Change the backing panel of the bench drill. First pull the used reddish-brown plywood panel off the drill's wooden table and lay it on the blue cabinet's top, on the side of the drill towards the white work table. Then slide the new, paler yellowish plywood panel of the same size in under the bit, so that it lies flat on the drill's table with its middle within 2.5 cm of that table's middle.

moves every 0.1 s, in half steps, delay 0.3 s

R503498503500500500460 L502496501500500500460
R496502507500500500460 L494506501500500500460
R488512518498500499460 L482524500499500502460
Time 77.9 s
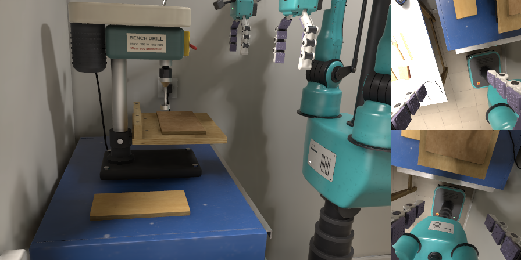C516 R537519535500600500482500598116e630449589 L555519437500600500482500598116e642449499

R473524533498500496460 L462548500499500504460
R463536545498500496460 L443568497499500504460
R452546556498500493460 L429586496499500507460
R444554563498500493460 L417598494498500509460
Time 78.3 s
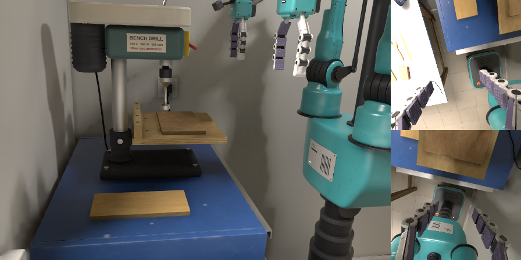C516 R536520536500600500482500598067e629449589 L553521437500600500482500598083e641449498

R441558566496498492475 L413606493498500509462
R440558567496498492500 L410608493497500510500
R440558564496498492500 L409610495498500512500
R438558563496500489500 L409610495497500513500
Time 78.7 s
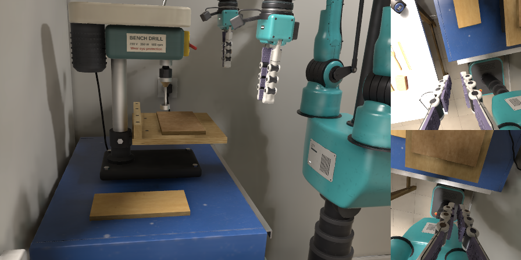C516 R528528545504600498482502598004e624449586 L541536436496600499482500598018e633450493

R440558557496500489500 L407608494499500514500
R437558552495500488500 L407608494497500516500
R438556545496498486500 L405606492497500516500
R437554536496498486500 L405606492497500516500
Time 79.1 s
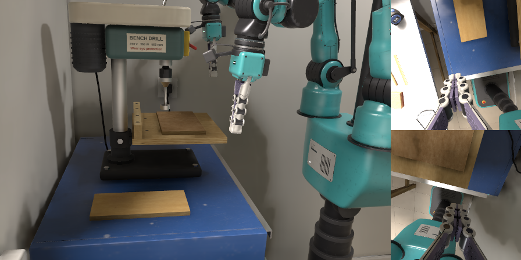C516 R517538555510599496482506598000e613450584 L526554434490599498482500598000e620454486

R434552524496498486500 L403602493497500516500
R433552512495500488500 L400600493497500516500
R430550497495500488500 L397596491497500513500
R429548483495500488500 L391594491497500513500
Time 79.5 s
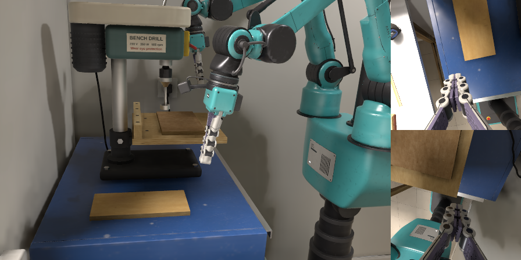C516 R507548562518598493482511598000e598455583 L510572433482598497482500598000e605461479

R429544470495498491500 L395586492498500512500
R433540466496498492500 L401578491498500512500
R443532466497498495500 L418562493498500509500
R457524470498500496500 L434546495498500509500
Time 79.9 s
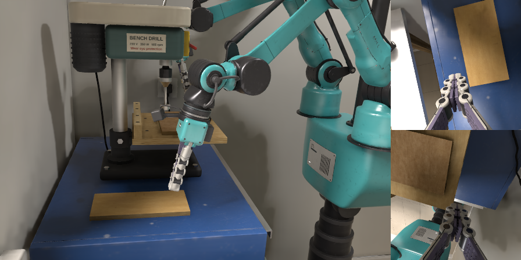C516 R495557561526596490482515597000e582463582 L492589431475597495482500598000e590473474

R472514480 L457528499
R488506490
hold
L500496500
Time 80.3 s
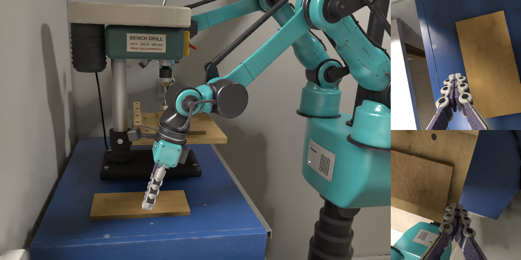C516 R485562555529595489482517597000e569473579 L478600430470595495482500598000e579486471

hold
hold
hold
hold
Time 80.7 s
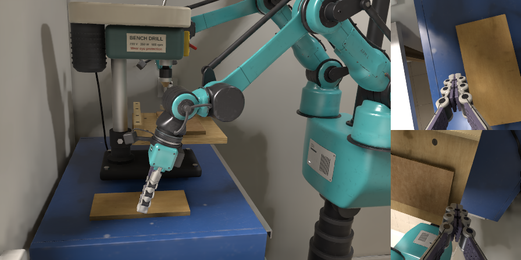C516 R484563555529595489482517597000e567475578 L476601430469595494482500598000e578488470

R503494503 L503494503
L503492503
hold
hold
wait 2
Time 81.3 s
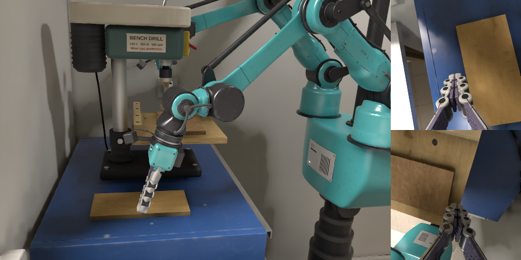C516 R484563555529595489482517597000e568474578 L476601430469595494482500598000e578488470

L501512498
L503528497
L501538498
L502534504
L499522514
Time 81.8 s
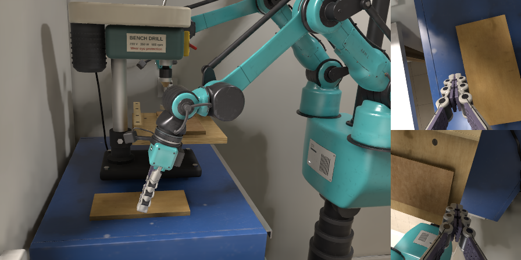C516 R484563555529595489482517597000e568474578 L476601430469595494482500598000e578488470

L498512524
L495504537
L494500549
L493496556
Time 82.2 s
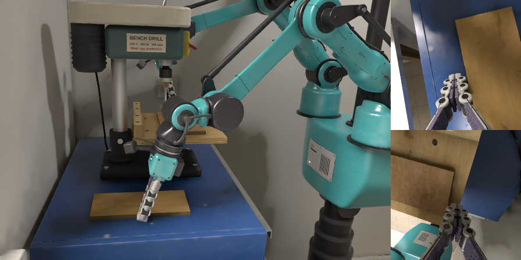C516 R484563555529595489482517597000e568474578 L476607430469595494482500598000e576492470

L492496558
L492496551
L494496542
L497496526
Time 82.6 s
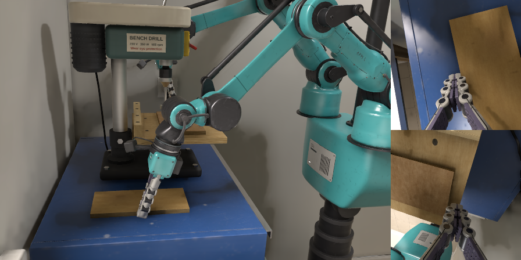C516 R484563555529595489482517597000e568474578 L475608437469595494482500598000e575491473

L500498513500502500500
hold
hold
L502496501
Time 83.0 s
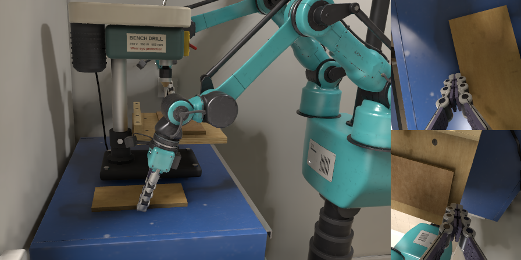C516 R484563555529595489482517597000e568474578 L474608444469595494482500598000e574490476

hold
R502496501 L501494498
L504490493
L506476492
L510456500
L517434517500500503500
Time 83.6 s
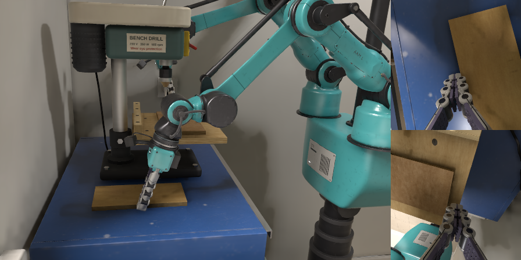C516 R484563555529595489482517597000e568474579 L474608444469595494483500598000e574490476

L527414540502500504500
R502498501 L540404561502500507500
L550402577502500507500
L558404587501498508500
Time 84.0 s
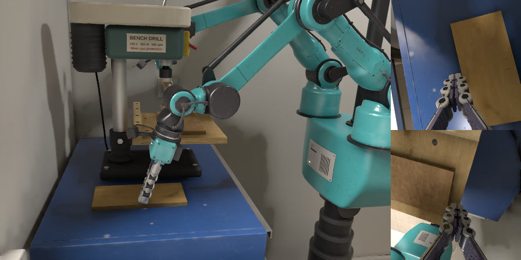C516 R484563555529595489482517597000e568474579 L475601445469595495482500598000e576486477

L562408595502500507500
L564410596501500506500
L564412599502500504500
L563416593502500504500
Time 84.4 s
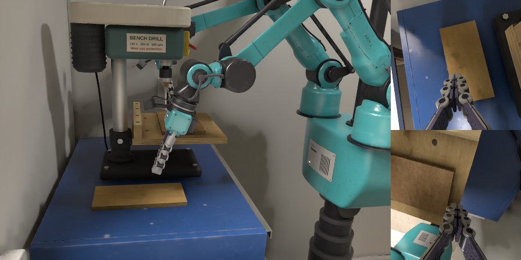C516 R484563555529595489482517597000e567475578 L483585457465594495482498598000e587472483

L558424587
L550436575
R501498498 L540448559500500503500
L527464540
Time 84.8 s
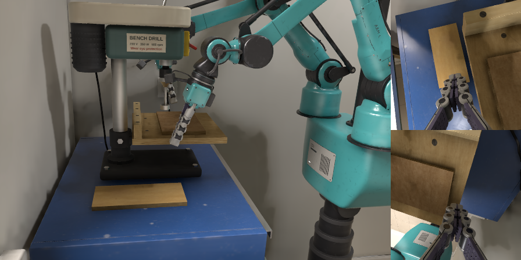C516 R484563555529595489482517597000e567475578 L493571473463593496482497598000e602460492

hold
hold
hold
hold
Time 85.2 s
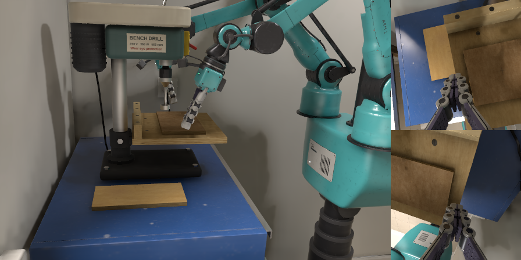C516 R484563555529595489482517597000e567475578 L499564482462592495482497598000e613455496

hold
hold
L503496500
R503496500
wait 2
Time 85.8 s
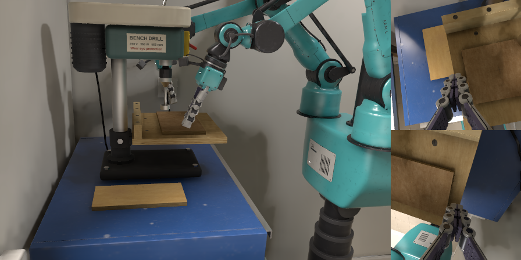C516 R484563555529595489482517597000e567475578 L500563482461592496482497598000e614454497

R503510500 L502510501
R504524498 L502522501
R503534497 L500532503
R502534494 L502532504
R503524490 L500524510
R505514484 L500514516
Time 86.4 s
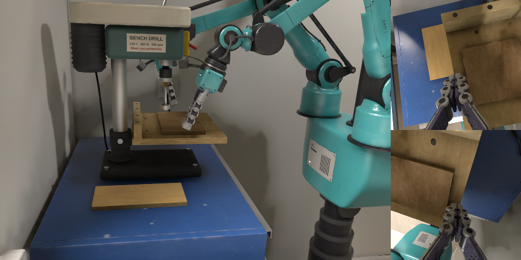C516 R484565554529595488482517597000e567475578 L500566482461592496482497598000e613455497

R506504479 L498504522
R508500478 L499500523
R505496481 L500498518
R504496485498500499500 L499496514
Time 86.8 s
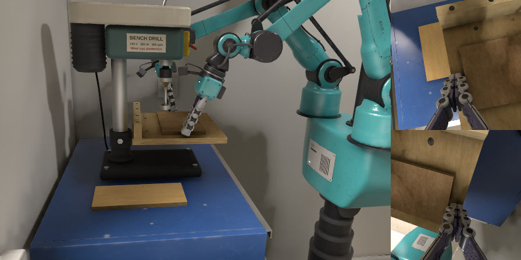C516 R485570553529595488482517597000e566477577 L499570484461592496482497598000e610456497

R504490485 L499490514
R506482487 L499484514
R506472487 L500474513
R507466488 L501466514504502501500
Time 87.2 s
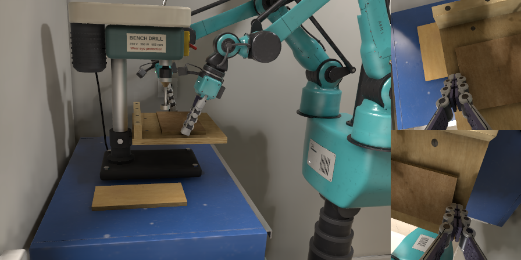C516 R485570551529595489483516597000e566477576 L499570486462592494482498598000e610456497

R507472488 L500472513
L500482513
hold
hold
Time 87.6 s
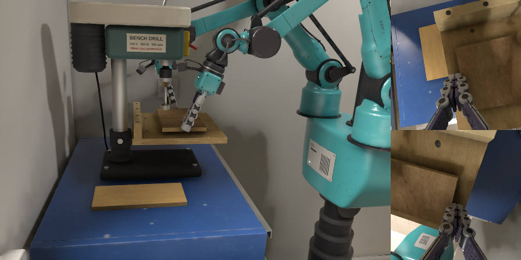C516 R485566551529595490483516597000e566476576 L499567486462592494482499598000e612455498

hold
hold
R514496489496504499500 L496496512504506501500
R524498489496512499500 L491496511504514501500
R539498490496520499500 L485496509504522501500
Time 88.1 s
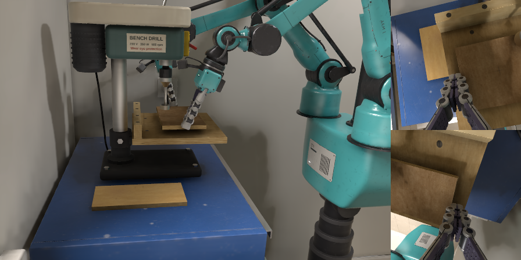C516 R485565551529595490483516597000e567475577 L499566486462592494482499598000e613455498

R550496489496528502500 L481496508502530501500
R564496485496534502500 L478496505502536501500
R576496477494540501500 L477496502502544501500
R585496466496546499500 L477496497502548501500
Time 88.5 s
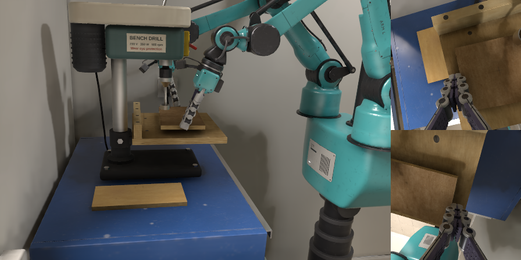C516 R488566551529595488490516598000e569473577 L497566485462592497489499599000e612455497

R590496453496548499500 L479496491502550501500
R597494435496550499500 L484496482502552501500
R600494419496550499500 L490494474503552500500
R602494400496550499500 L496492463502552501500
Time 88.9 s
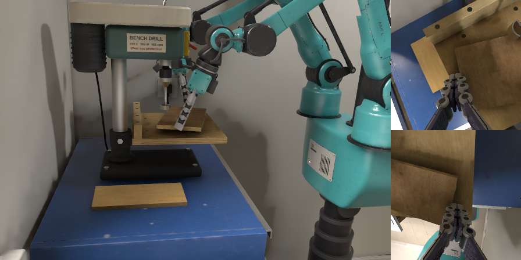C516 R500566549524595481513516598000e578465579 L494566483462592505513500599000e608457495

R600494388494550501500 L500492456502552501500
R596492377494548501500 L504492451502550501500
R591490370494546501500 L506492448502550501500
R584490365494544501500 L510490446502548501500
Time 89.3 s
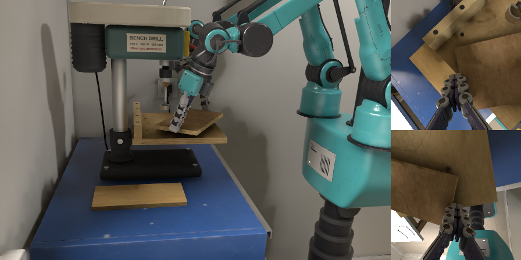C516 R515565538518595476540515590000e592458579 L491565476465592514540502592000e604459491

R579492363496542502500 L512492445502546501500
R571494359496542502500 L513494443502542501500
R565498357494540501500 L512496440500542500500
R556502355494540501500 L511500439500540500500
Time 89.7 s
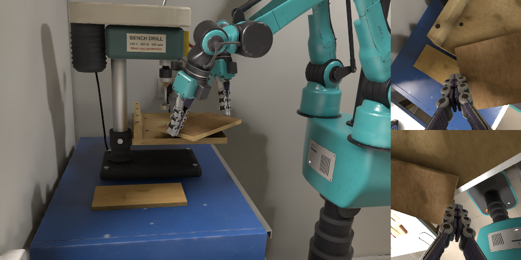C516 R531565519511595472562515577000e604453577 L491565466468592522563503578000e601462485

R548506353496538499500 L511506436500538500500
R539516351497536500500 L508516434500536500500
R531526352497534500500 L505526434499536502500
R521540354497534500500 L501540436500536503500
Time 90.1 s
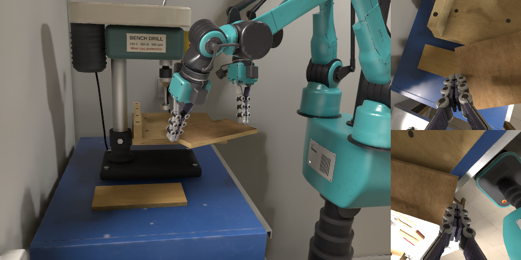C516 R542565497505596471578515561000e609453573 L491565454473592527579505562000e598466479

R513554361496534499500 L498554439500534503500
R502568368497532497500 L492566444500532500500
R495576377497530497500 L489576450500530500500
R489580393498526499500 L489578457500528500500
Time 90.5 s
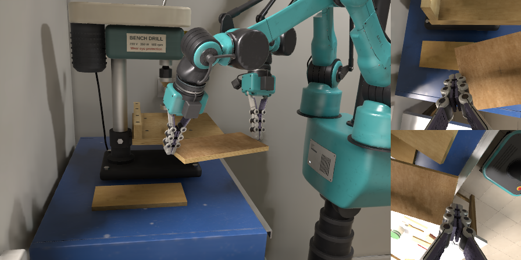C516 R548570474501596472589512545000e606456562 L490570442476592531589508545000e592472472

R488576410497522500500 L492574465500524500500
R487568430497518500500 L497566475500518500500
R488558449497514503500 L502556481500514500500
R486550463497510503500 L503550487501510498500
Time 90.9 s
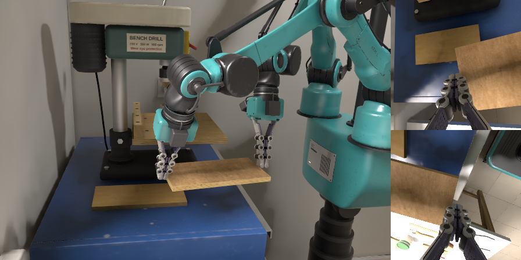C516 R549583455499596473595509530000e600465546 L487583433479592534595510530000e584484464

R487544471497508503500 L505544491501508498500
R486540479497506503500 L506540492500506497500
R487538484497506503500 L508536496
R487536487 L510534498500504497500
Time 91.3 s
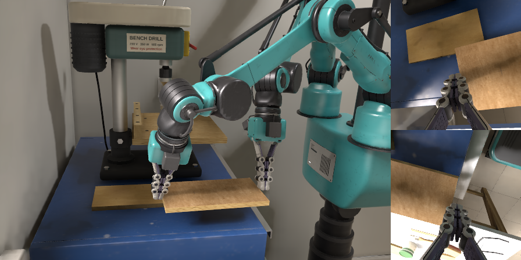C516 R549593446498596473597508523000e596474536 L485593430481592535597512522000e580493460

R488534490 L510532498
R486534491499502504500 L510532498
R488534493499502504500 L510534500501502496500
R488532496 L510532500
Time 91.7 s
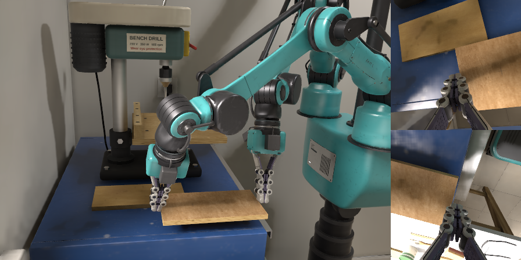C516 R548600443498596472598508520000e594479532 L484600429481592535597512520000e578498458

R488528498 L512528502501502496500
R489518501 L512518502
R489508501
hold
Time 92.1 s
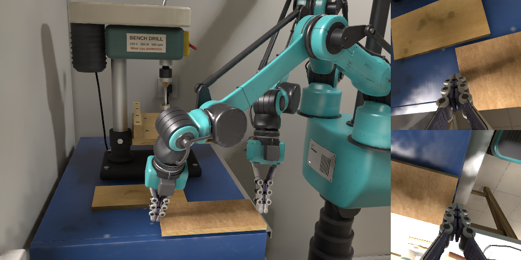C516 R548606442498596472598508519000e592483529 L484606428481592536597512519000e576502457

hold
R496502502 L503500503
R505500504 L494500501
R513496506 L487496500
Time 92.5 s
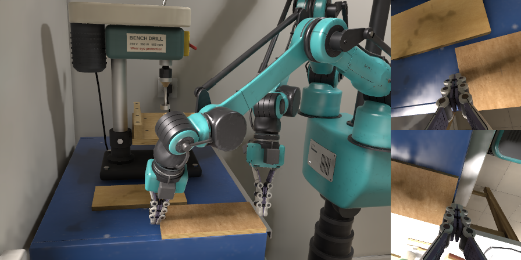C516 R548607442497596472598508519000e592484528 L484607428481592536597512519000e576504457

R519488508 L480488499
R518470512 L477468502499500502500
R511456522500500500500 L474450510496500505500
R501454542 L459442521493498512500
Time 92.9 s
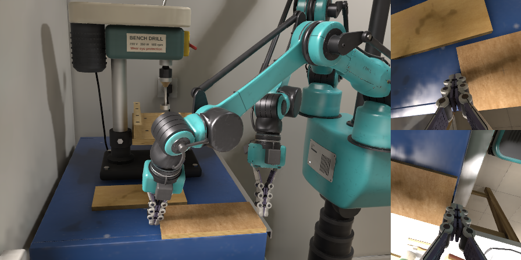C516 R549608442496596472598509519000e592484528 L483608428483592536598511519000e575506456

R494464565498500499500 L441444534490498518500
R490482582 L423458543487496523500
R489498589498500496500 L413474550485496524500
R489506589 L409486552487496523500
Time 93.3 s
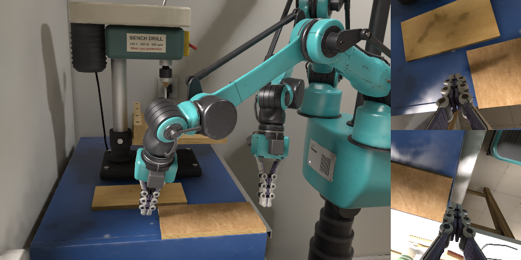C516 R550602446496596472598509519000e595479531 L477601429480592534597514519000e574505458

R490508585 L410496553489498522500
R490508579 L411500552489498520500
R489506574 L413504553490498518500
R490504566498498499500 L419506552492498516500
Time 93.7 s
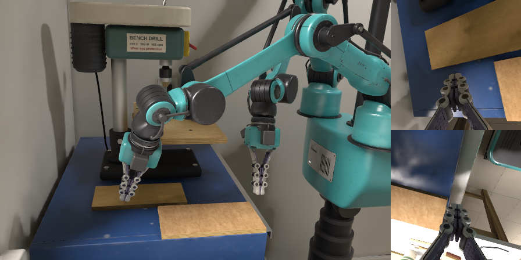C516 R548601460498596471598508519000e593474538 L463597437468591527594527519000e573502464

R489502561 L424506549494498513500
R491500555 L428508547494498511500
R492500551 L432506545494498511500
R493500543 L441506540
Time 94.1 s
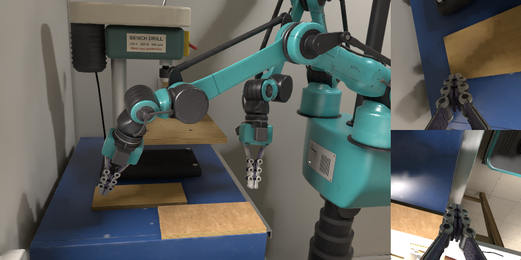C516 R546603472498595470598508519000e592472543 L449598445460589522591537518000e568507469

R494498536 L454504535496498507500
R497498523501500498500 L471502523
hold
L496496505
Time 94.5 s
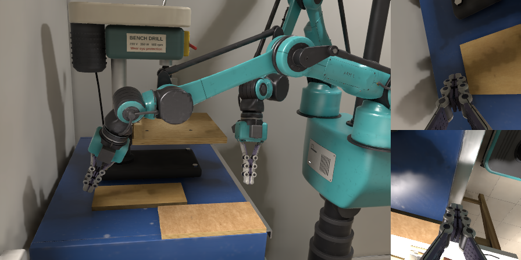C516 R545603480499595470598507519000e590470546 L438600452455587519589542518000e564515473

hold
hold
hold
hold
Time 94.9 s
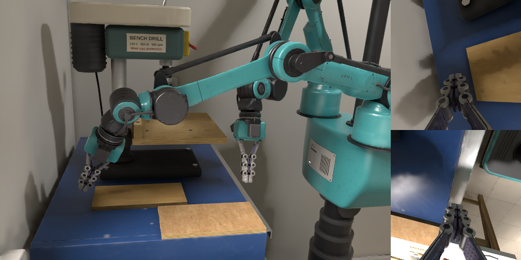C516 R544604482500596470598506519000e589470547 L435600453454587518588543518000e563518474

hold
R502496504
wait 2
R500498503 L502510504
L501524506
L502532507
L506532505500502500500
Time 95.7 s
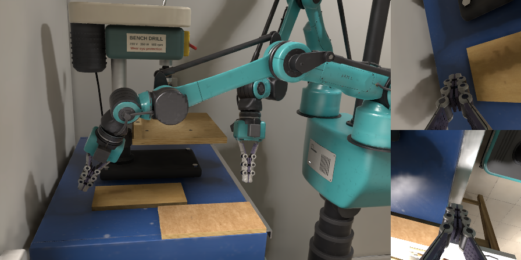C516 R544603482500596470598506519000e589470547 L435600453454587518588543518000e563518474

L518522507501502498500
L528510507502502494500
R503498500 L544502510506502489500
R503498500502500501500 L558498511508502484500
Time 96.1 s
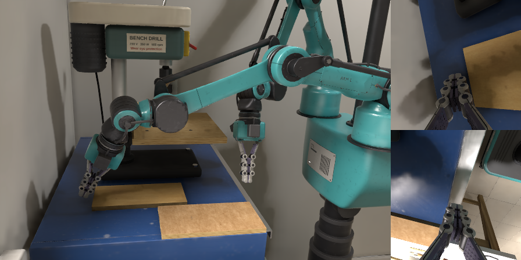C516 R544604482500596470598506519000e589470547 L435606454454587519588543518000e562521474

R503500497503500503500 L575498515512502479500
R502502494506500502500 L590498517513504475500
R505506491507500504500 L601498518516504471500
R504508488507502504500 L607498520517504470500
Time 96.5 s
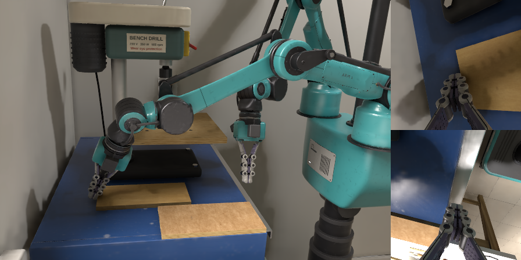C516 R544604482499596471598507519000e589470547 L442607455459588522591538518000e563517474

R504508488509502505500 L607498520518504468500
R504508488507502504500 L604498521518502471500
R503506490507500504500 L591498518516502474500
R505504491506500502500 L580498516513502477500
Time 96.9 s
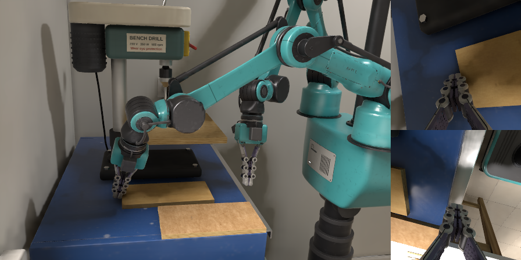C516 R545605480497597475598508519000e590471545 L458607458473591531596522519000e566509472

R504502493506500502500 L562498512511502480500
R503502497 L548498511507502485500
L531496507505500491500
L516496505
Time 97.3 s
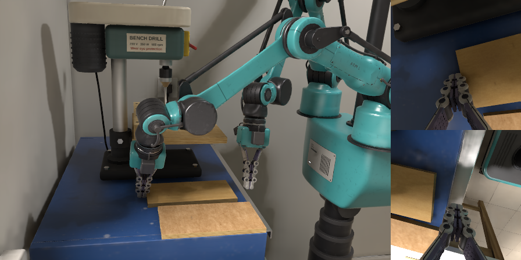C516 R545607478496598479598508519000e590473542 L472608461485591539598507520000e569504471

hold
R502496501
hold
hold
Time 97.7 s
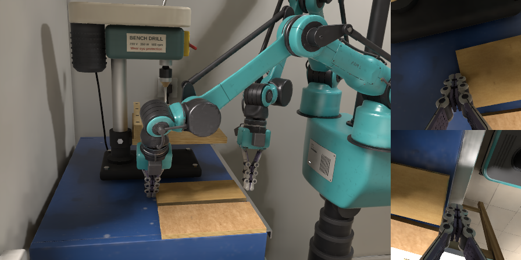C516 R545607477495598480598509519000e590473541 L477608462490590542598502520000e569502470

R490498502500498500500 L499498502
R479500506 L497498503500498500500
R473502504500498500500 L502498504
R475500503 L508496506
R482498500 L512496504
R486496499 L515494504
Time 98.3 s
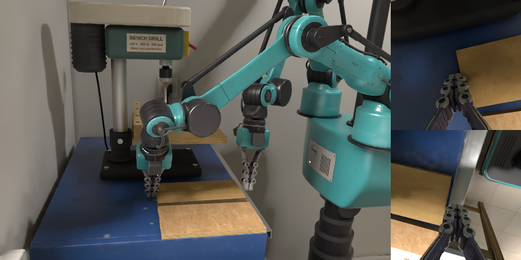C516 R544607477495598480598509520000e590474541 L477608462490590542598501520000e569503470

R486490499 L515490504
R486482499 L513482506
R486468499 L513470506
R487462500 L513462506
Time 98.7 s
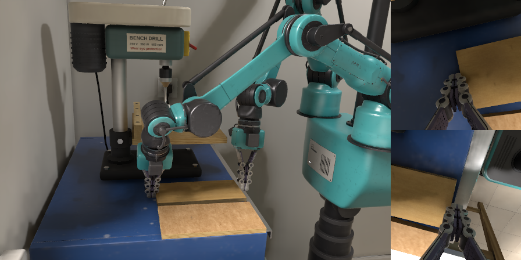C516 R541608478497598481598507520000e588475541 L477608462489590541598502521000e570502470

R487468500 L513466506
hold
L513490506501500496500
hold
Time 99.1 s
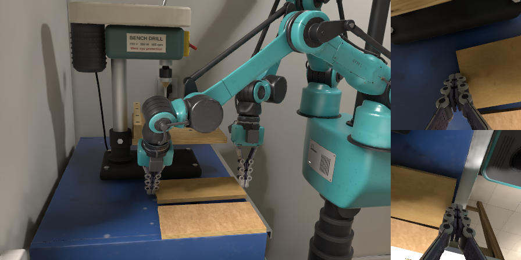C516 R541605478498598481598506520000e589473543 L477605462488590541598503521000e571499471

hold
hold
R495486488 L521486494
R499476476 L526476480
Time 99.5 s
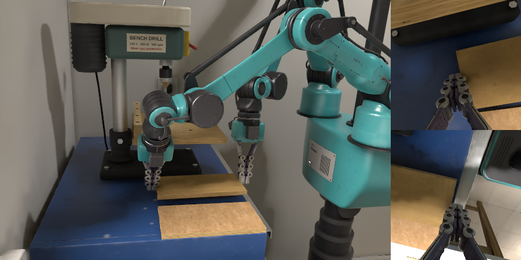C516 R541603478498598481598506520000e590472544 L477602462488590541598503521000e571498471

R505464465499498507500 L534464468501498496500
R509454461499496507500 L538454464
R508444465 L536446465501496496500
R506438471496494507500 L535438469
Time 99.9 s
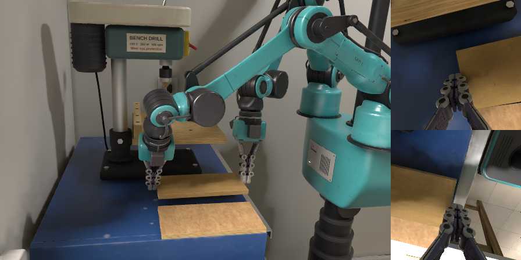C516 R542601475498598481598506520000e591471544 L478601459488590541598503521000e572497470

R504434480496494507500 L532434474499496494500
R500432487496492507500 L529430480499494494500
R496428492496492507500 L528428484502494494500
R494426498496492507500 L526426487502492494500
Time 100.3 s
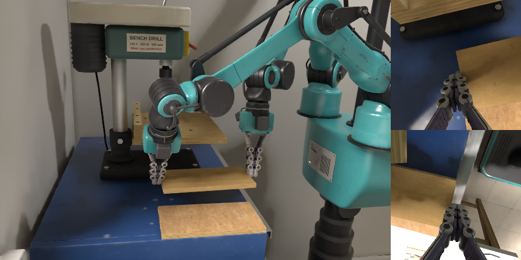C516 R546593470498598481597507523000e595468545 L482593453487590541597503523000e576492468

R492420506496488507500 L525420492502490494500
R488416521496484507500 L524416499501486496500
R480414546497476510500 L524414509501478496500
R471418574496468512500 L523420519502470494500
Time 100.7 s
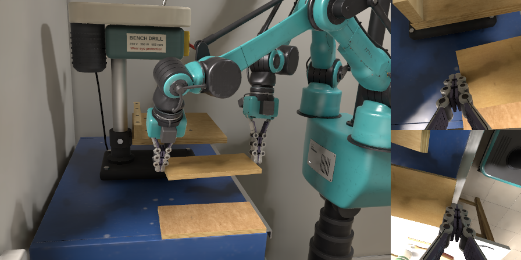C516 R547582469498598481596508526000e600463549 L484582449486590540596503527000e580486468

R458436602494462511500 L521434535502462494500
R448454620494456511500 L519454549502458494500
R441472630495454509500 L517470561504456495500
R434482632495454509500 L517482565505456494500
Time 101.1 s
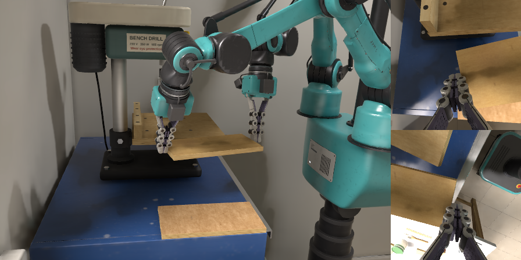C516 R546569478498598480592510539000e605457559 L486569449481590538592502540000e586478471

R431490629495454509500 L517488571505456494500
R426494628495454509500 L516494575505458494500
R423498626494454508500 L515496579504458495500
R420500623494454508500 L515498582505458497500
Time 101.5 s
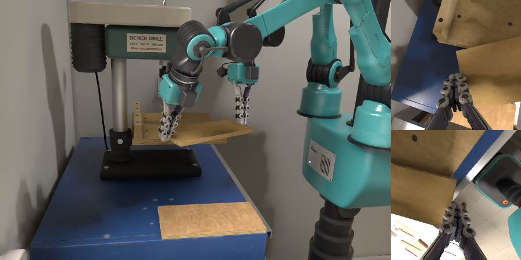C516 R538565499502597478579512560000e608453570 L486565457473590533579501562000e593470476

R415500619494454508500 L515500582505456497500
R411500616495452506500 L516500585505454497500
R407500607495450506500 L515498582505454497500
R403502599496450505500 L515498579507452498500
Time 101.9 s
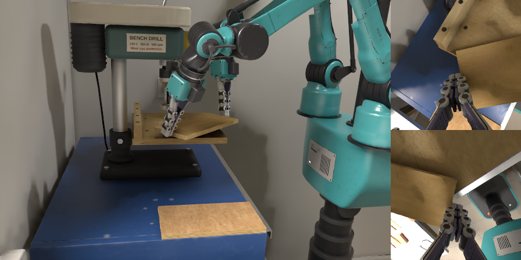C516 R526565521507597477561514578000e605453575 L487565467466590525561501579000e598464483

R402502585495448503500 L517500574507452498500
R403504571495448503500 L520502568507452498500
R407506553495448503500 L524506559507452498500
R414510536495450503500 L529508550507452498500
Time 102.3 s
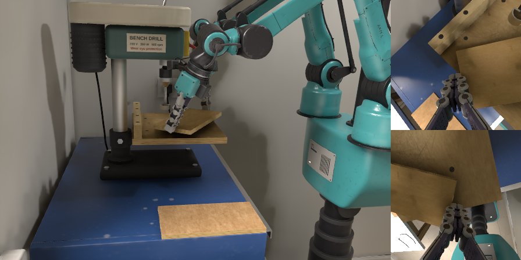C516 R512565540512597479538515591000e596456578 L488565477460590515536500593000e603460489

R424514518495452503500 L532510539506454499500
R432516504496454502500 L533512532507458501500
R444514493496460502500 L531512525507464501500
R456512485496466502500 L526512522507470501500
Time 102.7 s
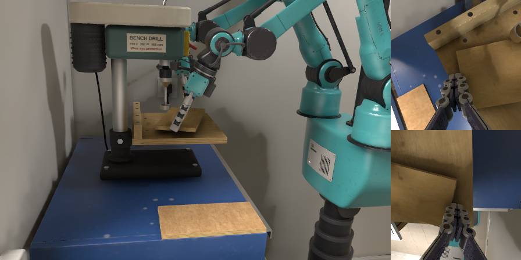C516 R496567550518597483511516598000e582463579 L492567484458590504509500600000e607458494

R468510482496474502500 L522508518506476499500
R480506481494480501500 L517506517506484499500
L510502516506490499500
R500500484
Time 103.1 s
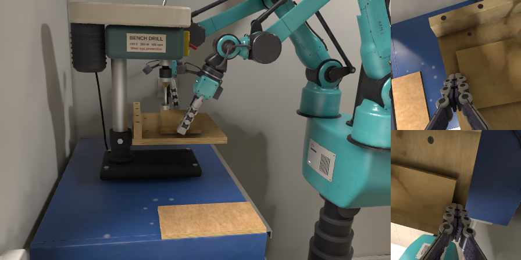C516 R487570552521597487489515598000e572470578 L497570486457590496488499599000e610456497

R504498485
hold
hold
R505494494 L501496506
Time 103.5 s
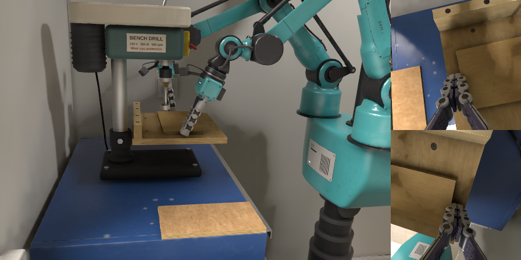C516 R484571551521597488483516597000e569473577 L498571486458590494481498598000e610456498

R503494503 L501494498
R502490510 L503490490
R500482518497498500500 L505482481
R504462521 L510462482500500500500
R511442522 L517440485
R533428535 L540422489
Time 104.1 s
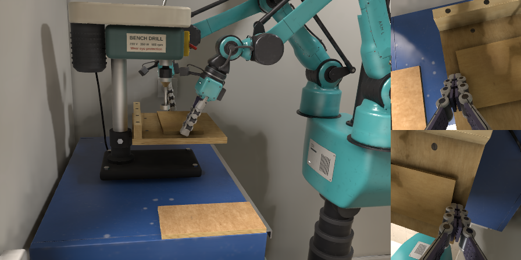C516 R484570552522597487483517597000e569473578 L498570486458590495482497598000e610456497

R556426551500500500540 L568418486500500500540
R581434559500500500540 L594430483499500502540
R593446553500500500540 L608446482499500502540
R588458541500500500540 L599464480499500502540
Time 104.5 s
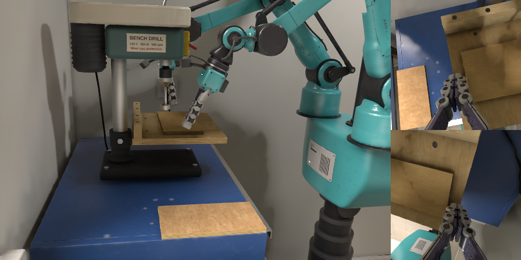C516 R485563555522597486482518597000e572470580 L501563483458591495482497598000e617453497

R572470528500500500540 L581476483500500500540
R546480517500500500540 L550486489500500500540
R524490509500500500540 L525494495501500498540
R509494505501500498540 L508498499500500500538
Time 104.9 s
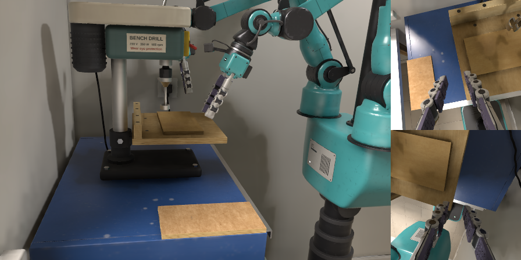C516 R499554564521597486482518597041e586460584 L516553480457590495482497598043e636449499

hold
L503496500500500500500
L504496501
hold
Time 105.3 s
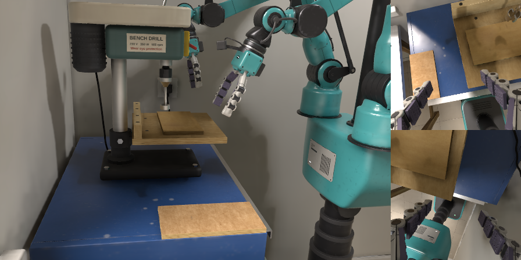C516 R504552566521597486482518597103e591457585 L522552479457590495482497598105e642449500

hold
R501498498 L503498500
hold
hold
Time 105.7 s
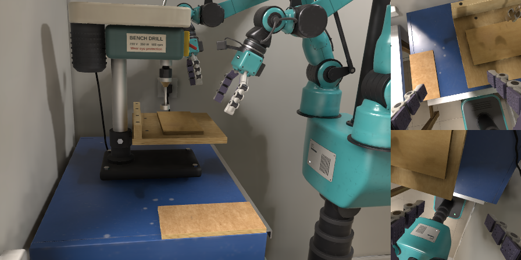C516 R504552566522597486483517597116e591457585 L522552479458590495482497598116e642449500

R504496498
L504496501
R503496500
hold
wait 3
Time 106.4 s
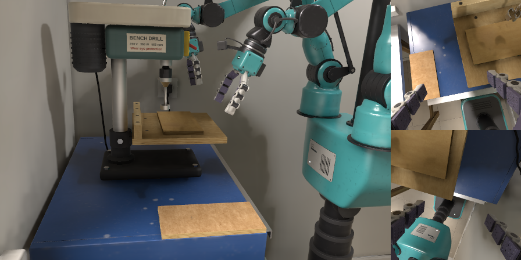C516 R505551566522597486483518597116e591457585 L523552479458590495482497598116e642449500

hold
hold
hold
hold
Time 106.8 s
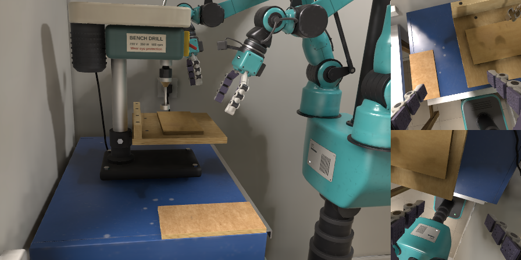C516 R504551566522597486483518597116e591457585 L523552479458590495482497598116e642449500

hold
hold
hold
hold
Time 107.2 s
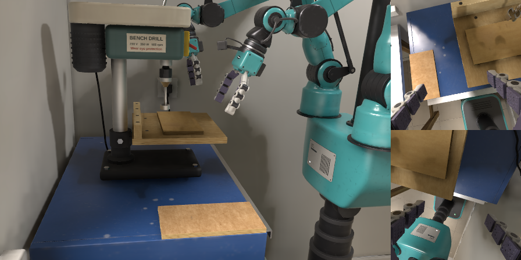C516 R505551566522597486483518597116e591457585 L523552479458590495482497598116e642449500

done
